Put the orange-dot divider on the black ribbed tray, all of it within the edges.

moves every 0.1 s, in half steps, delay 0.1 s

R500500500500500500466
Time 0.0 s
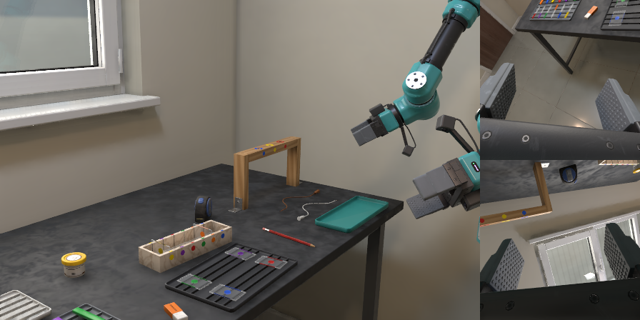C514 R580574606415551509485491402094 L575569460408538492517560578094

R493502495502496500500
R482504488506488497500
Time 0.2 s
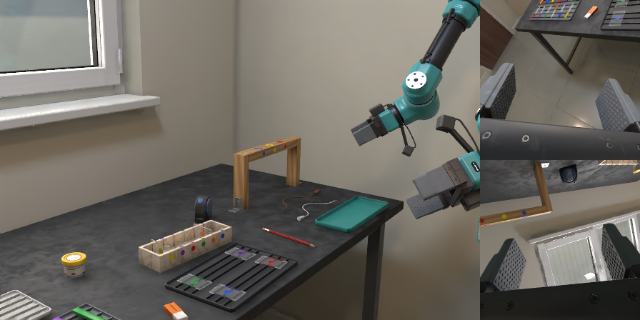C514 R580574606415551508486492401080 L575569460408538492517560578094

R470506481509478495500
R459508475511470495500
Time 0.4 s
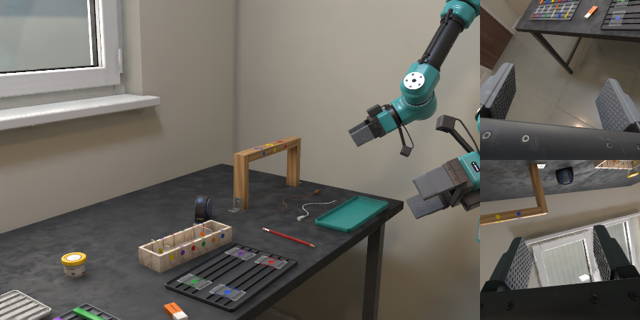C514 R577575604415553503493496400062 L575569460408538492517560578094

R454508469513468494500
R454510469515466494500
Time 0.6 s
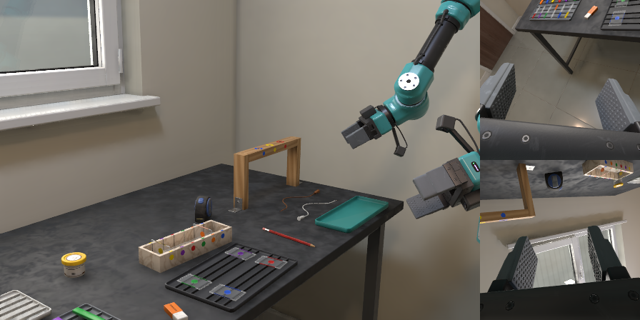C514 R572576601416555496505501400060 L575569460408538491517560578094

R454510467515466494500
R456510469515466494500
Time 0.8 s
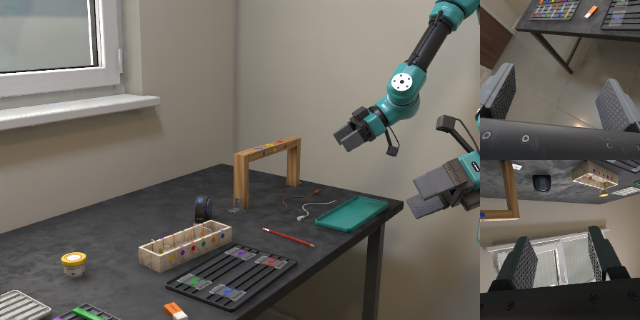C514 R567577597419557489518507402060 L575569460408538491517560578094

R456510467515466494500
R456512469518466496500
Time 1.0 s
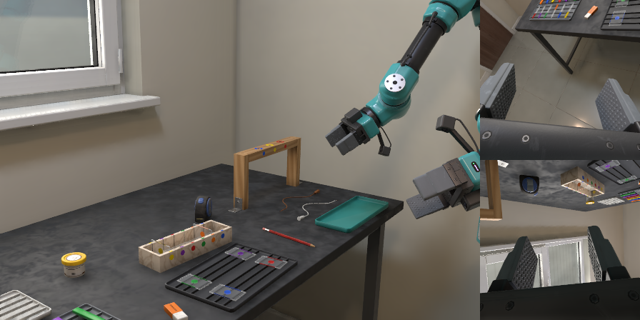C514 R560578593423560480534513407060 L575569460408538491517560578094

R458510469518466496500
R458510469518468496500
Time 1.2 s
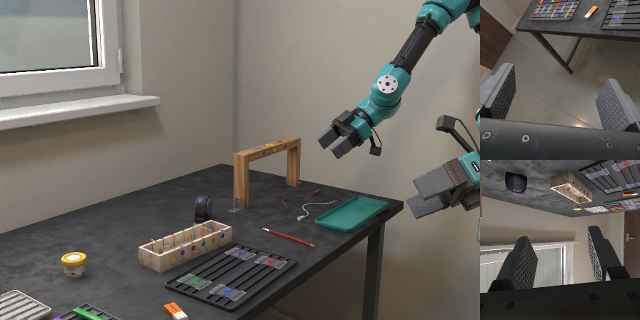C514 R557579590425562476543518412060 L575569460408538491517560578094

R458512469518468498500
R458512471518466498500
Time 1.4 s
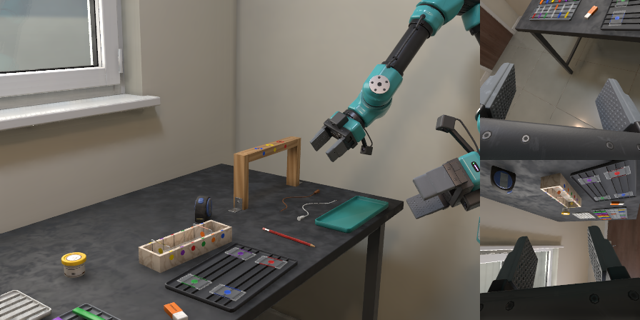C514 R552580587429565472554523419060 L575569460408538491517560578094

R460510470518468496500
R460512470520468498500
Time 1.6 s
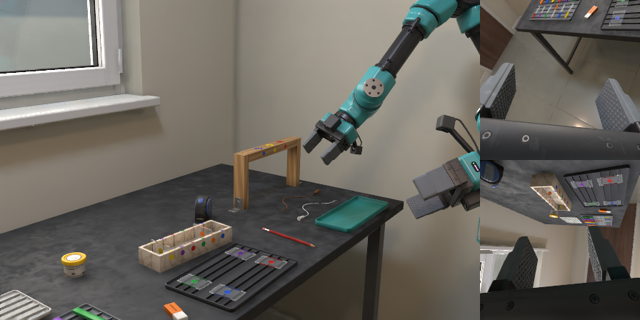C514 R548582584434568468563528428060 L575569460408538491517560578094

R458512471520468498500
R460512470520468498500
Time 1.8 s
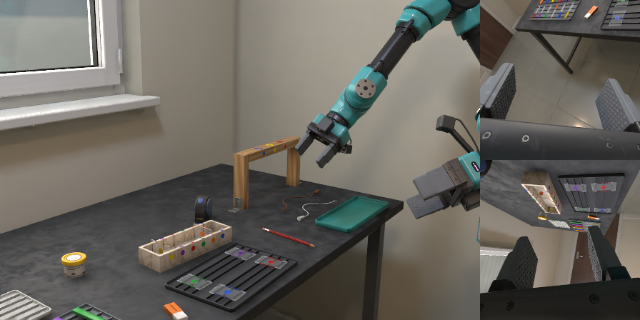C514 R544583581439571466572532438060 L575569460408538491517560578094

R460514470520468500500
R461514472522470499500
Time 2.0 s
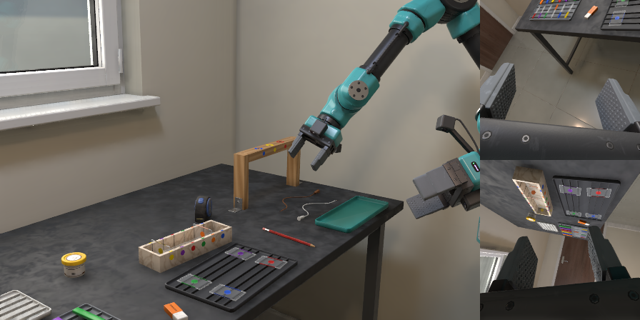C514 R538585577444575464580537453060 L575569460408538491517560578094

R461514472522470497500
R460514470522470499500
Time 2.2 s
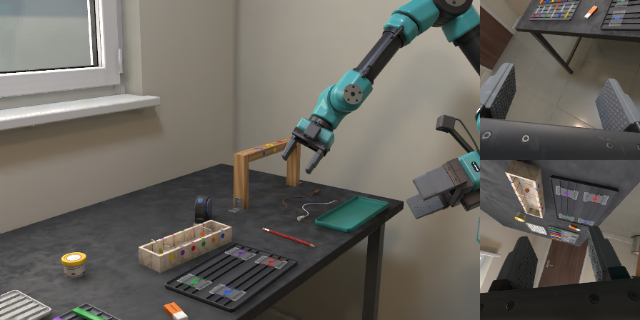C514 R535586574448578465584539463060 L575569460408538491517560578094

R461514474522470499500
R461514476522470499500
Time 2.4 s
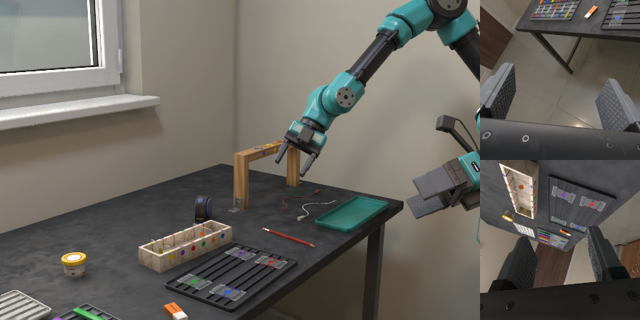C514 R531587571452581466588542476060 L575569460408538491517560578094

R459516475522470499500
R461516474524472499500
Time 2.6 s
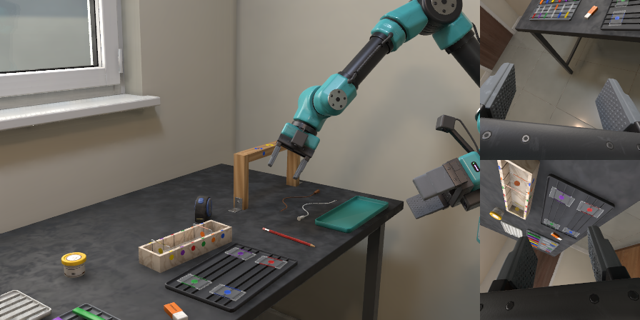C514 R525590568457585468590543494060 L575569460408538491517560578094

R459516475524472499500
R459516477524472499500
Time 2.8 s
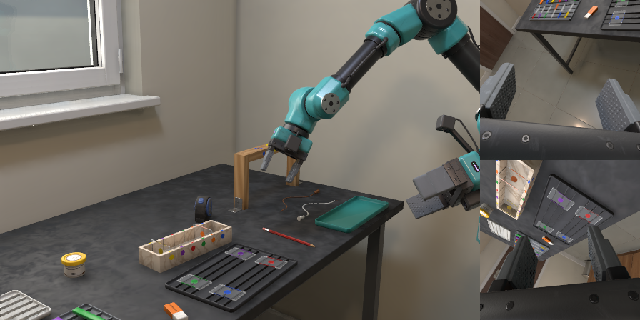C514 R521591565461588472590543507060 L575569460408538491517560578094

R457518477526472499500
R457518477526472499500
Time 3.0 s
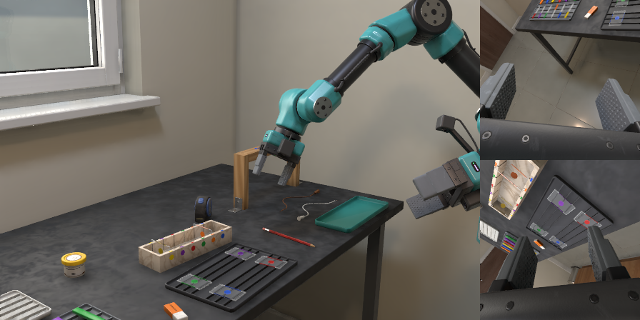C514 R517593563463590476589541518060 L575569460408538491517560578094

R457520477526474499500
R457520479526474501500
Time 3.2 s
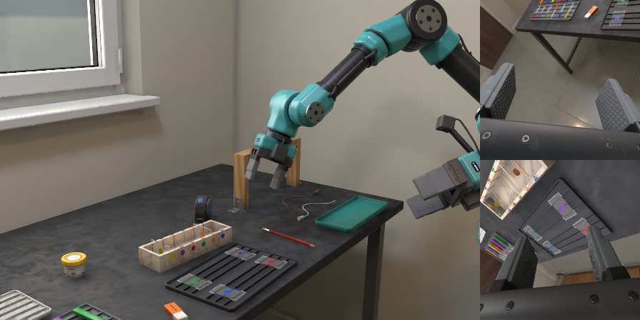C514 R511595560467593482586538534060 L575569460408538491517560578094

R458520481528474501500
R456520481528476499500
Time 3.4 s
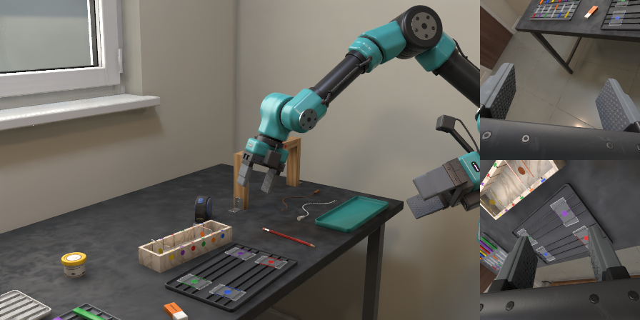C514 R507597558468594489582533546060 L575569460408538491517560578094

R453522479528476499500
R452524483530476499500
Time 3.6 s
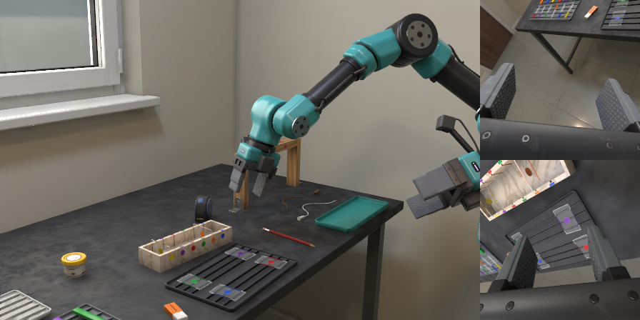C514 R503599557469595494579529553060 L575569460408538491517560578094

R452526485532478500500
R450528488532480500500
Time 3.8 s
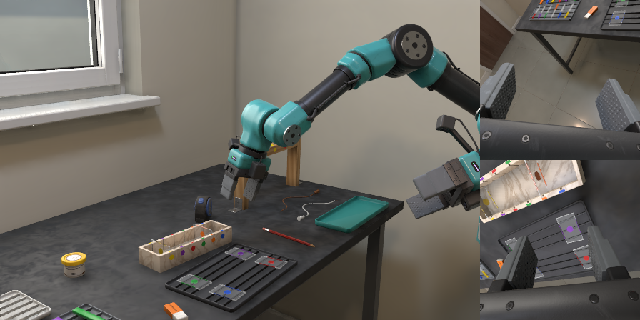C514 R496603555469595506573520565060 L575569460408538491517560578094

R448532490532482498500
R449534496532484498500
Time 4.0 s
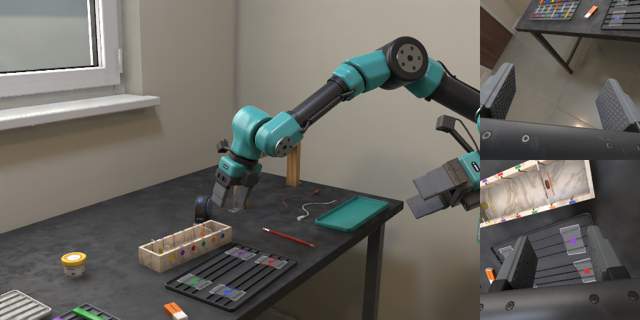C514 R492605554470595512570513570060 L575569460408538491517560578094

R458532501530486501500
R470524505522492501500
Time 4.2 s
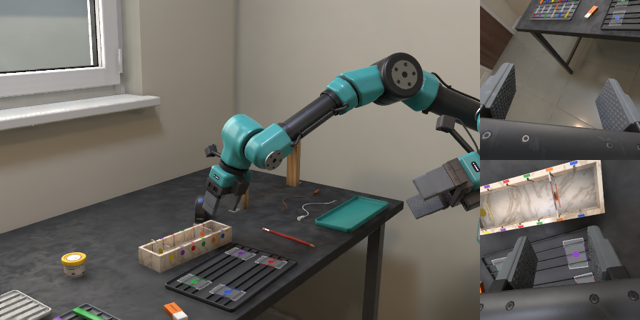C514 R487609554469593522566504575060 L575569460408538491517560578094

R483514506514496500500
R492506503
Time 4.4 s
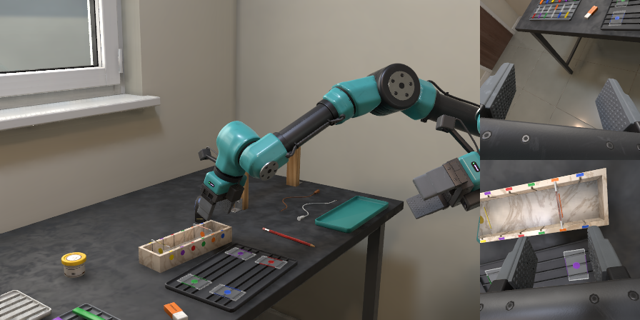C514 R485610555469591526565500576060 L575569460408538492517560578094

hold
hold
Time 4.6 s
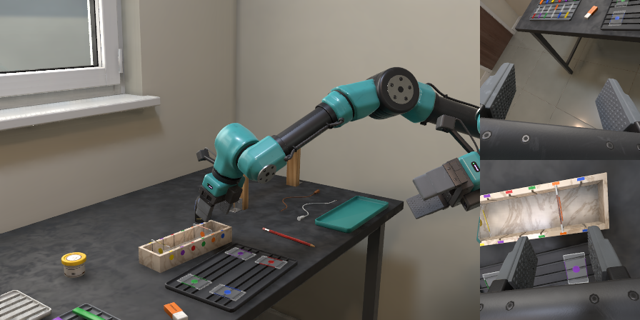C514 R485610555469591527565500576060 L575569460408538492517560578094

R498502500500500500460
R489510509
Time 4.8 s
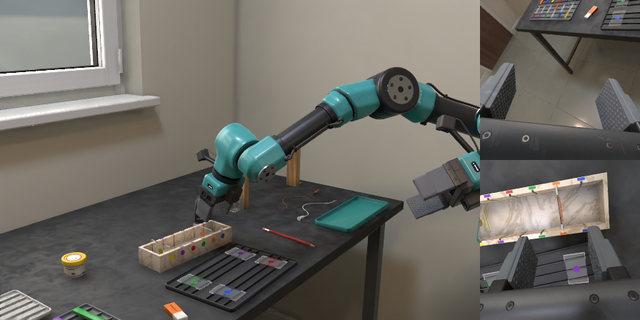C514 R485610555469591527565500576057 L575569460408538492517560578094

R482520518498502500500
R476532523
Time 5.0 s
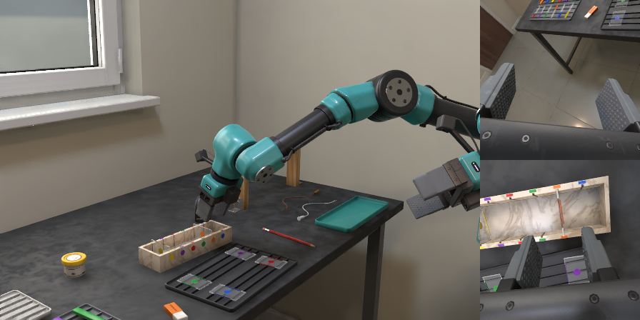C514 R483613557469591527565500576039 L575569460408538492517560578094

R476538521
R484538516
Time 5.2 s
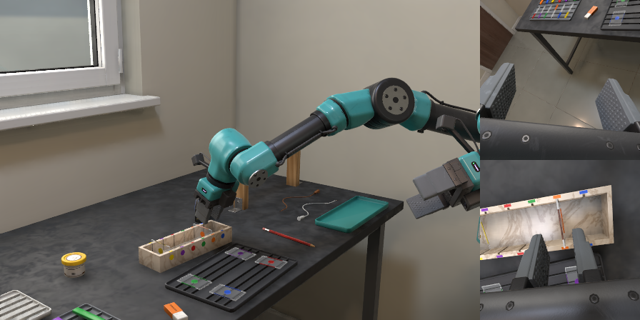C514 R480618560469591526565500576020 L575569460408538492517560578094

R491530509500500500500
R496524502
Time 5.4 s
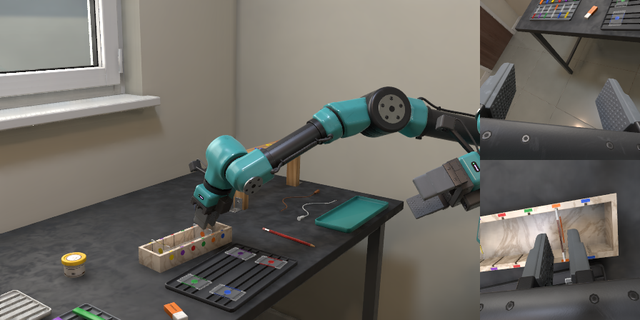C514 R479620560469591526565500576020 L575569460408538492517560578094

R498524502
R498514502
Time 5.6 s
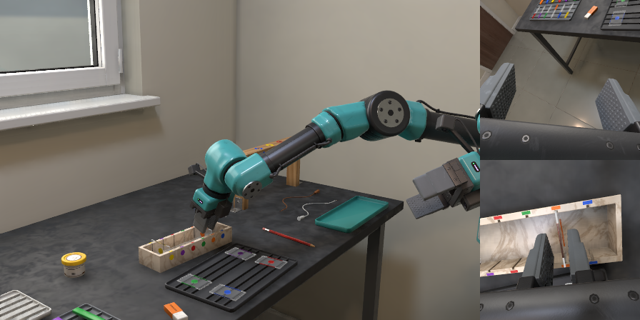C514 R479622560469591526565500576020 L575569460408538492517560578094

hold
hold
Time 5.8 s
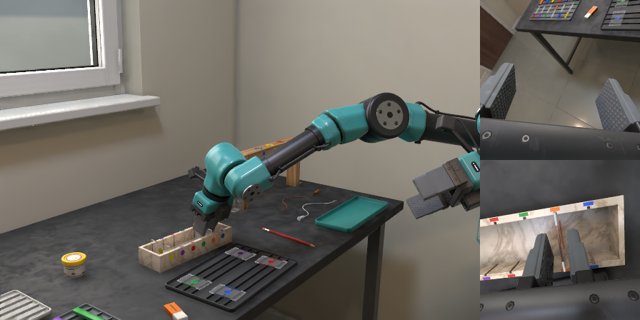C514 R479623560469591526565500576020 L575569460408538492517560578094

hold
R500500500500500500480
hold
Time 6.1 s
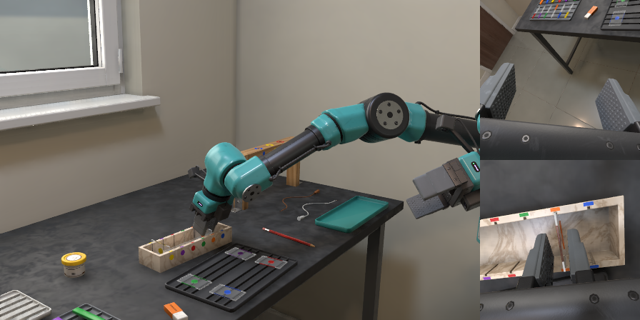C514 R479623560469591526565500576017 L575569460408538492517560578094

hold
hold
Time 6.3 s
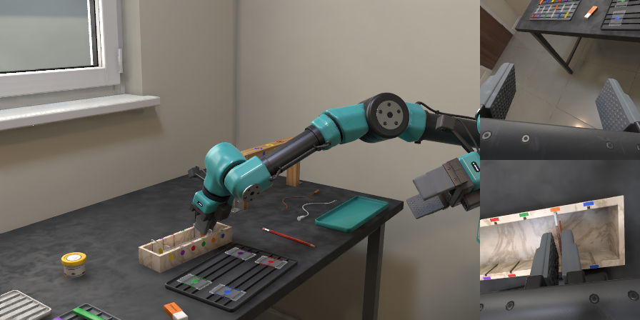C514 R479623561469591526565500576002 L575569460408538492517560578094

hold
hold
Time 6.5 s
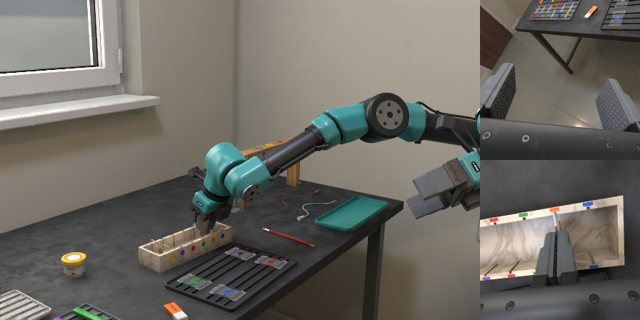C514 R479623561469591527566500576001 L575569460408538492517560578094

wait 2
R500494500
R500486500
R500478500
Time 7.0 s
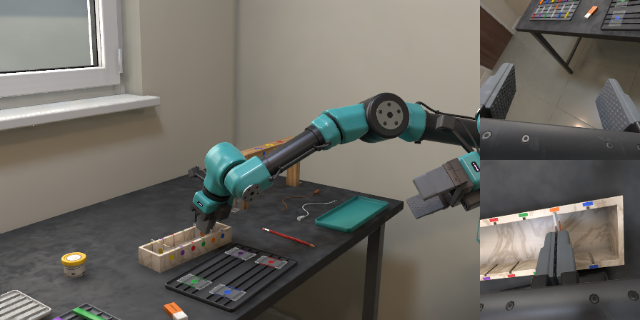C514 R479622561469591526565500576001 L575569460408538492517560578094

R500472500
R500464498
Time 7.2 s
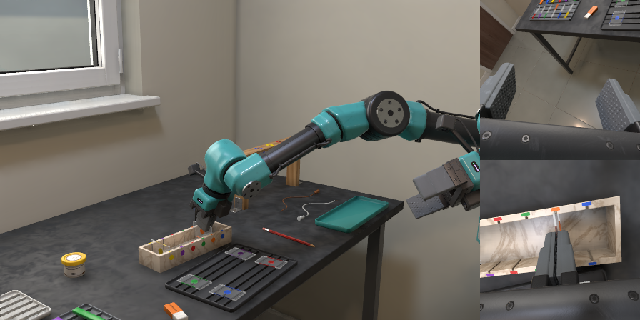C514 R479620561469591526565500576001 L575569460408538492517560578094

R500460496
R504458485508494497500
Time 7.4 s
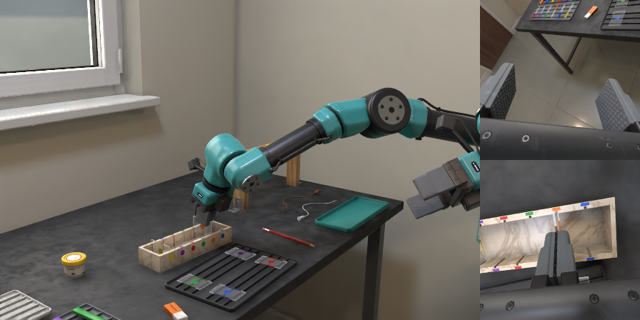C514 R479614560469591526565500576001 L575569460408538492517560578094

R509460473515490494500
R514472462521484492500
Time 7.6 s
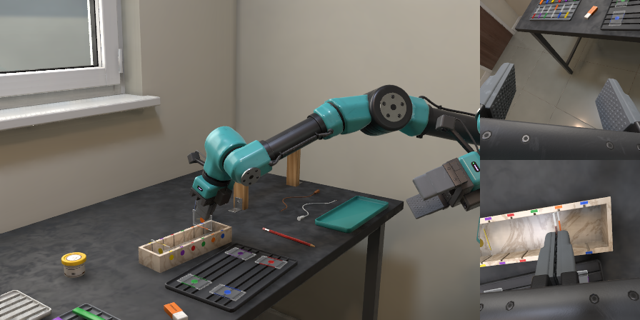C514 R480611558470591529563497577001 L575569460408538492517560578094

R517484458525480489500
R517494454527480489500
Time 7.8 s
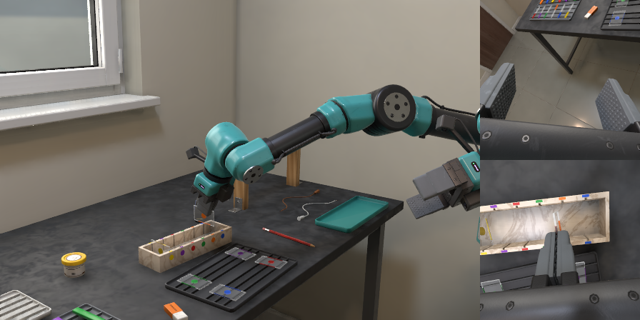C514 R481608554471589535558488581001 L575569460408538491517560578094

R517500454529480489500
R519506452529480489500
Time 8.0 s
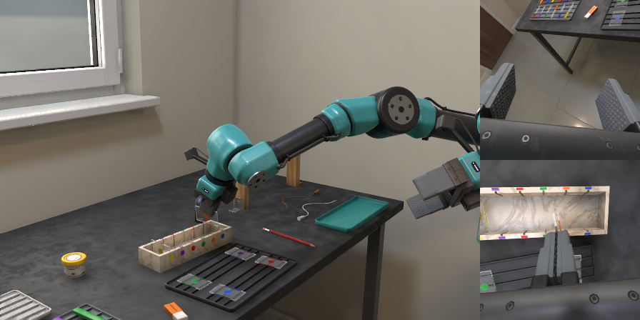C514 R483608549472586541551477583001 L575569460408538491517560578094

R521510453529480489500
R519514454529480489500
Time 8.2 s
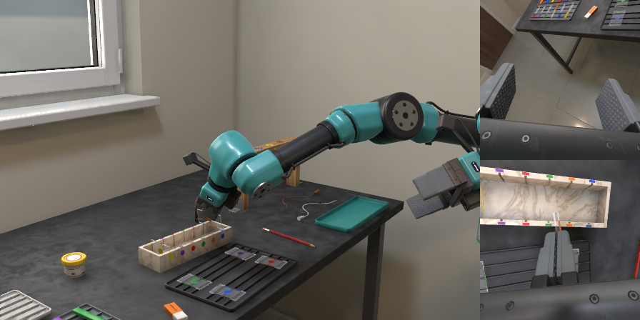C514 R485609544472583548543466583001 L575569460408538491517560578094

R519518456527480487500
R519522456527480487500
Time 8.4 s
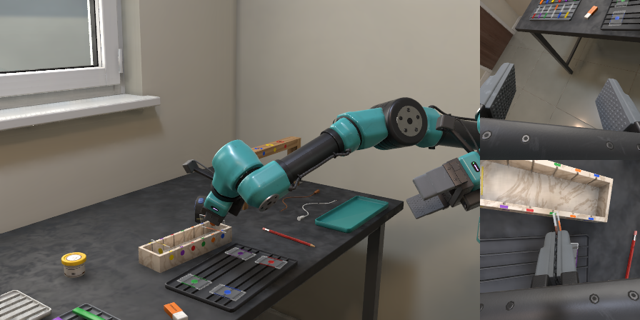C514 R487610539471579555535455582001 L575569460408538491517560578094

R517526460527478489500
R518532462529478489500
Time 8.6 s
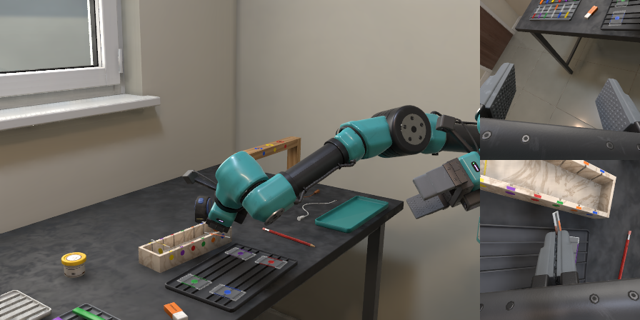C514 R489612534471574560527446580001 L575569460408538491517560578094

R516536466529480489500
R513538470527482491500
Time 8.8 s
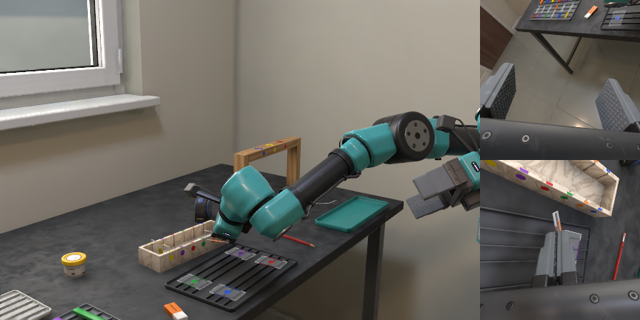C514 R492617529468567567516434574001 L575569460408538491517560578094

R511536477523482491500
R508530485517486492500
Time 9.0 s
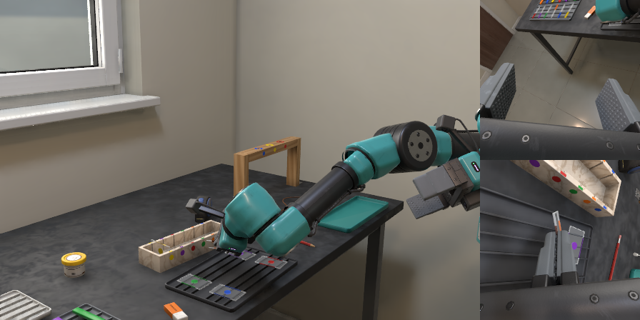C514 R492620527466563570511429569001 L575569460408538491517560578094

R505518491511492495500
R502512498506496497500
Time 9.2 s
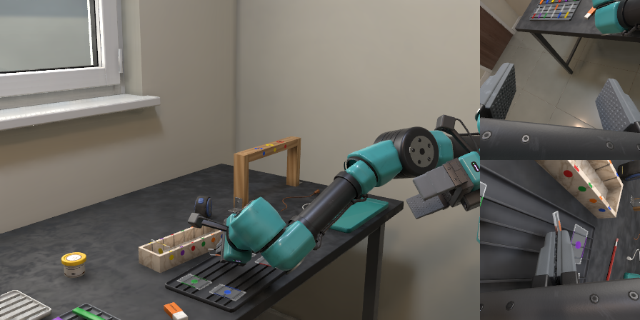C514 R493623526465560572505425566001 L575569460408538492517560578094

hold
hold
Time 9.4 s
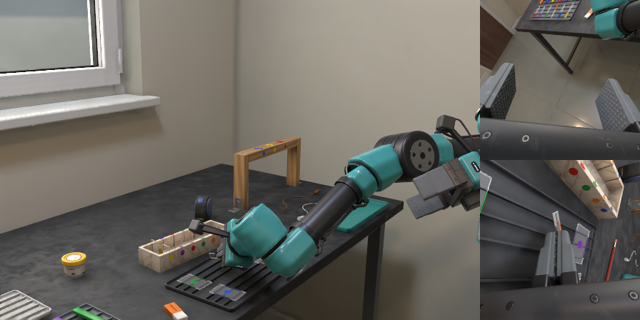C514 R493624525464559572504424564001 L575569460408538492517560578094

hold
R500502500
R500506500
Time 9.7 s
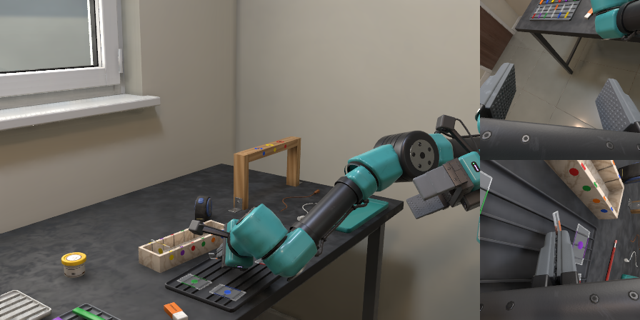C514 R493624525464559572504424564001 L575569460408538492517560578094

R500510500
R500512500
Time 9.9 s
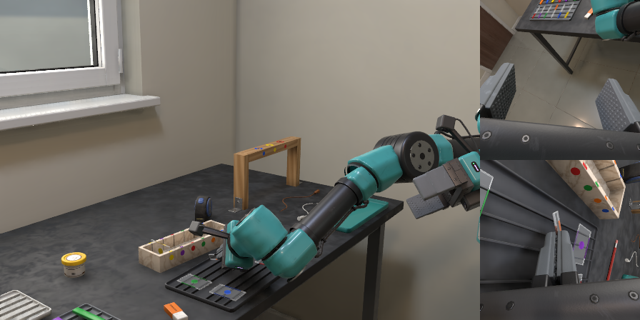C514 R493625525464559572504424564001 L575569460408538492517560578094

R500512500
R500512500
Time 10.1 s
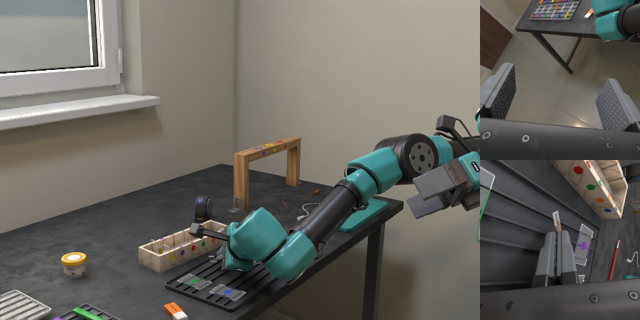C514 R493626525464559572504424564001 L575569460408538492517560578094

R500512500
R500500500
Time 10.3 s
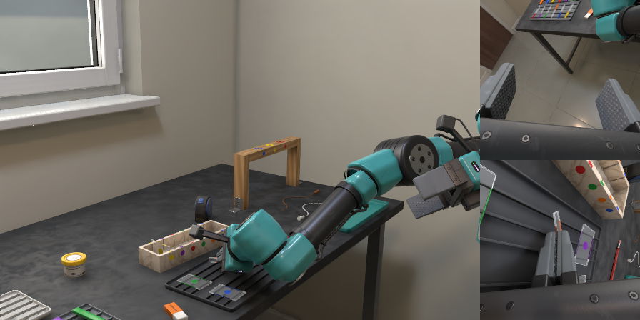C514 R493627525464559573505423564001 L575569460408538492517560578094

hold
hold
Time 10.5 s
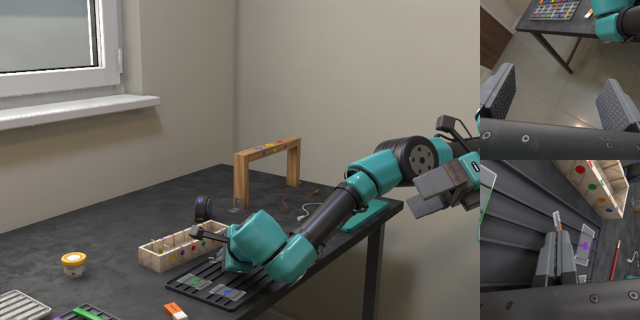C514 R493626525464559573504423564001 L575569460408538492517560578094

hold
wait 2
R500500498500500500512
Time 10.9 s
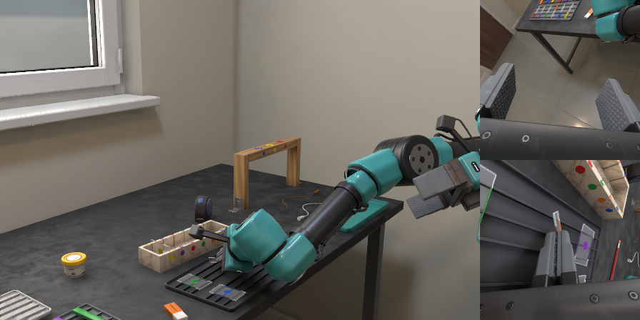C514 R493626525464559573504423564001 L575569460408538492517560578094

R499500494500498500500
R499500488
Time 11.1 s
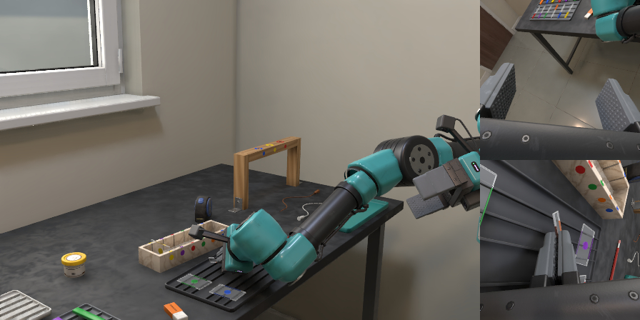C514 R493626524464559572504423564013 L575569460408538492517560578094

R498498484500498500500
R500500480498496500500
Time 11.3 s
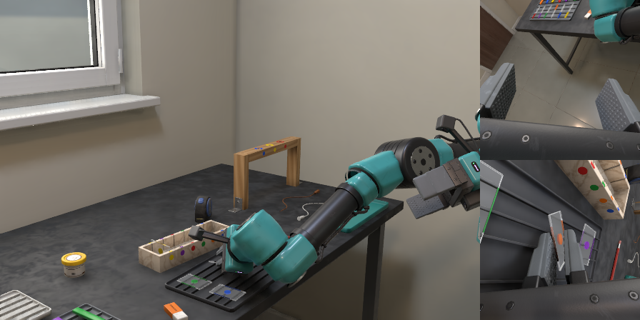C514 R493626523464559572503423564013 L575569460408538492517560578094

R499500478498494500500
R497496476496494500500
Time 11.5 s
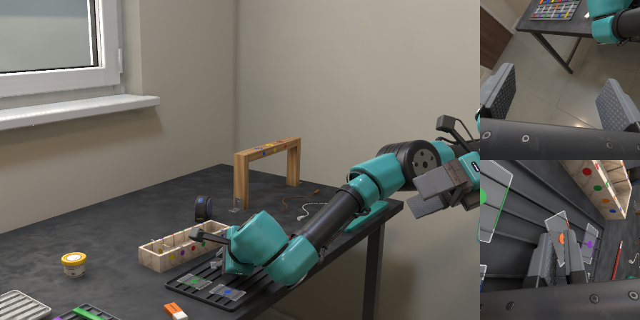C514 R493626521462560571502424565013 L575569460408538492517560578094

R497490474496494500500
R498482480494496501500
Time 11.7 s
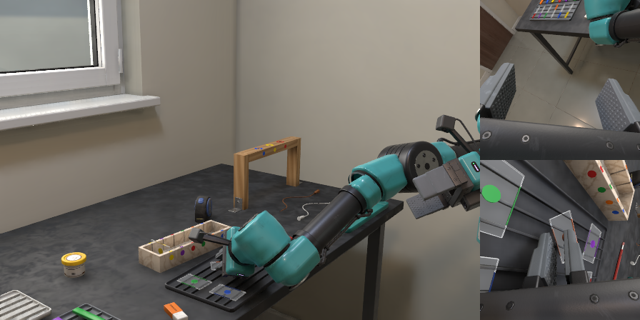C514 R493625518460561569501425566013 L575569460408538492517560578094

R500480484492496501500
R499484492
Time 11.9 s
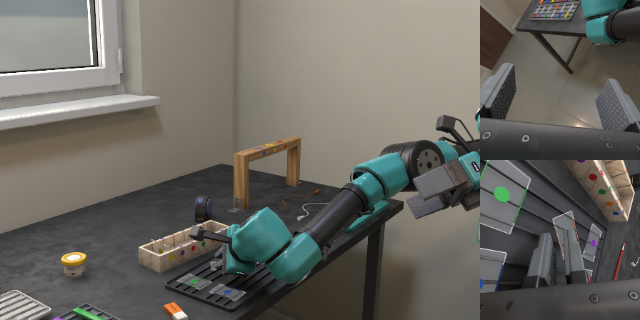C514 R493623516459562567500427568013 L575569460408538492517560578094

hold
hold
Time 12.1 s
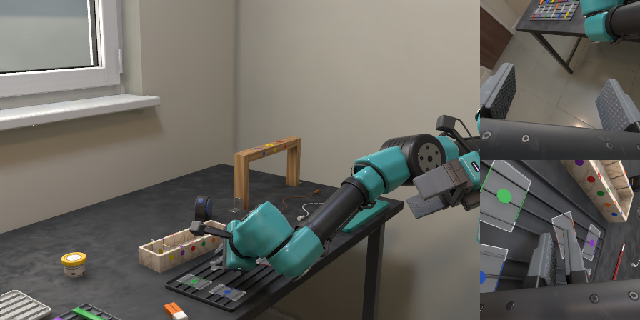C514 R493622516459563566500427569013 L575569460408538492517560578094

hold
R502480500488496497540
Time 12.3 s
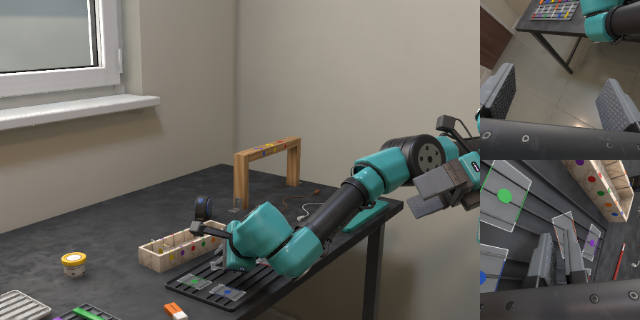C514 R493622516459563566500427569013 L575569460408538492517560578094

R504458498475492493540
R510440499469488492540
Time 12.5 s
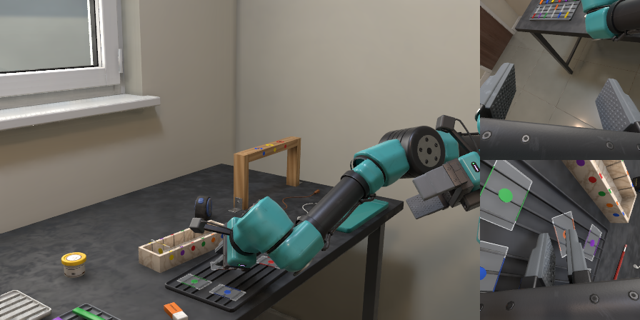C514 R493617516458571557495436577030 L575569460408538492517559578094

R518446498467488492540
R524440501467488492540
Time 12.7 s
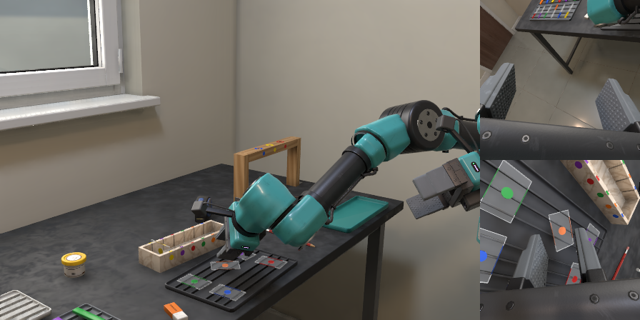C514 R495612516458577548491443582043 L575569460408538492517560578094

R530444501465488490540
R532444502465488490540
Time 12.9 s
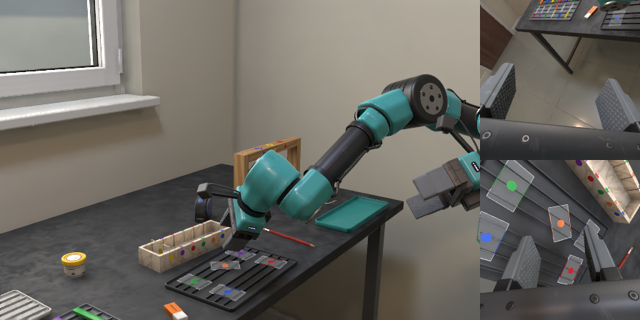C514 R498606516458583536485454588061 L575569460408538492517559578094

R533448504467488490533
R529460503475490491500
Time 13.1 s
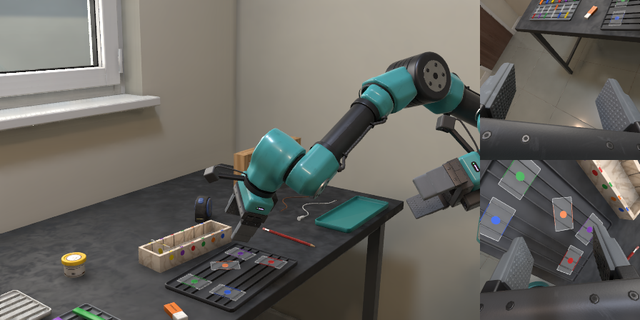C514 R502600516460589524479466592079 L575569460408538492517559578094

R520474502481494494500
R512488501490496497500
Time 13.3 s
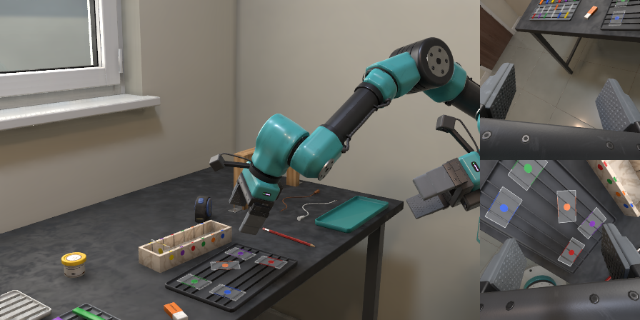C514 R504597516461591516476473593094 L575569460408538492517559578094

hold
R500500500
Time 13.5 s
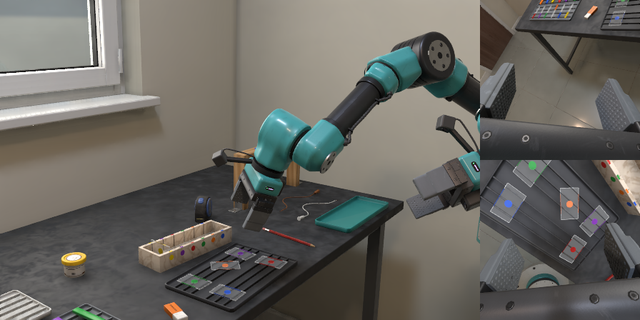C514 R505597517462591514475475594094 L575569460408538492517560578094

hold
hold
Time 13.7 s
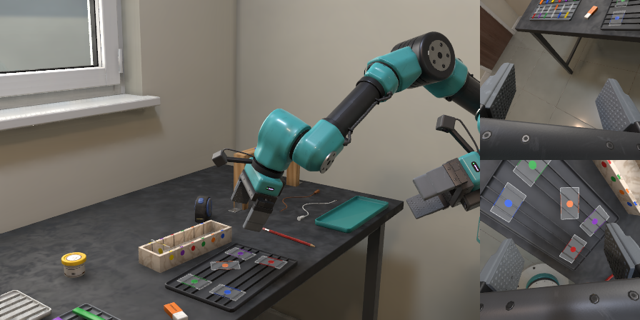C514 R504597517462591514475475594094 L575569460408538492517560578094

hold
hold
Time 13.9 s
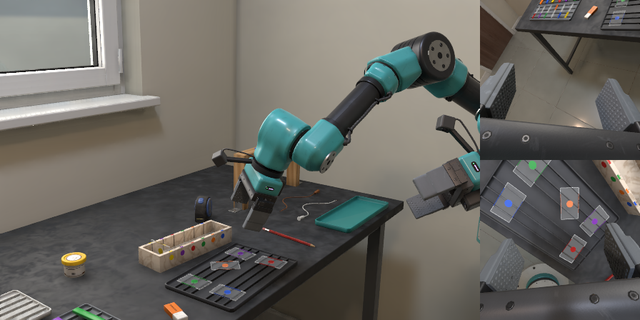C514 R504597517462591515475475594094 L575569460408538492517560578094

hold
hold
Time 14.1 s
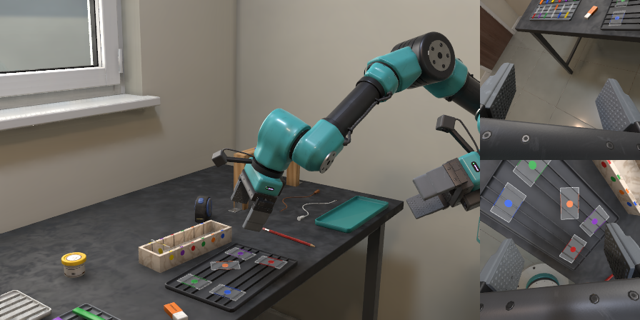C514 R504597517462591515475475594094 L575569460408538492517560578094

hold
hold
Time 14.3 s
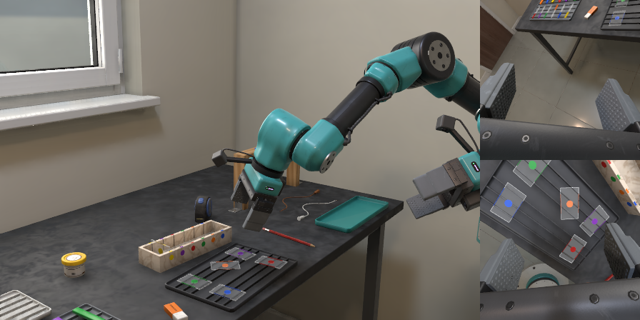C514 R504597517462591515475475594094 L575569460408538492517560578094

done
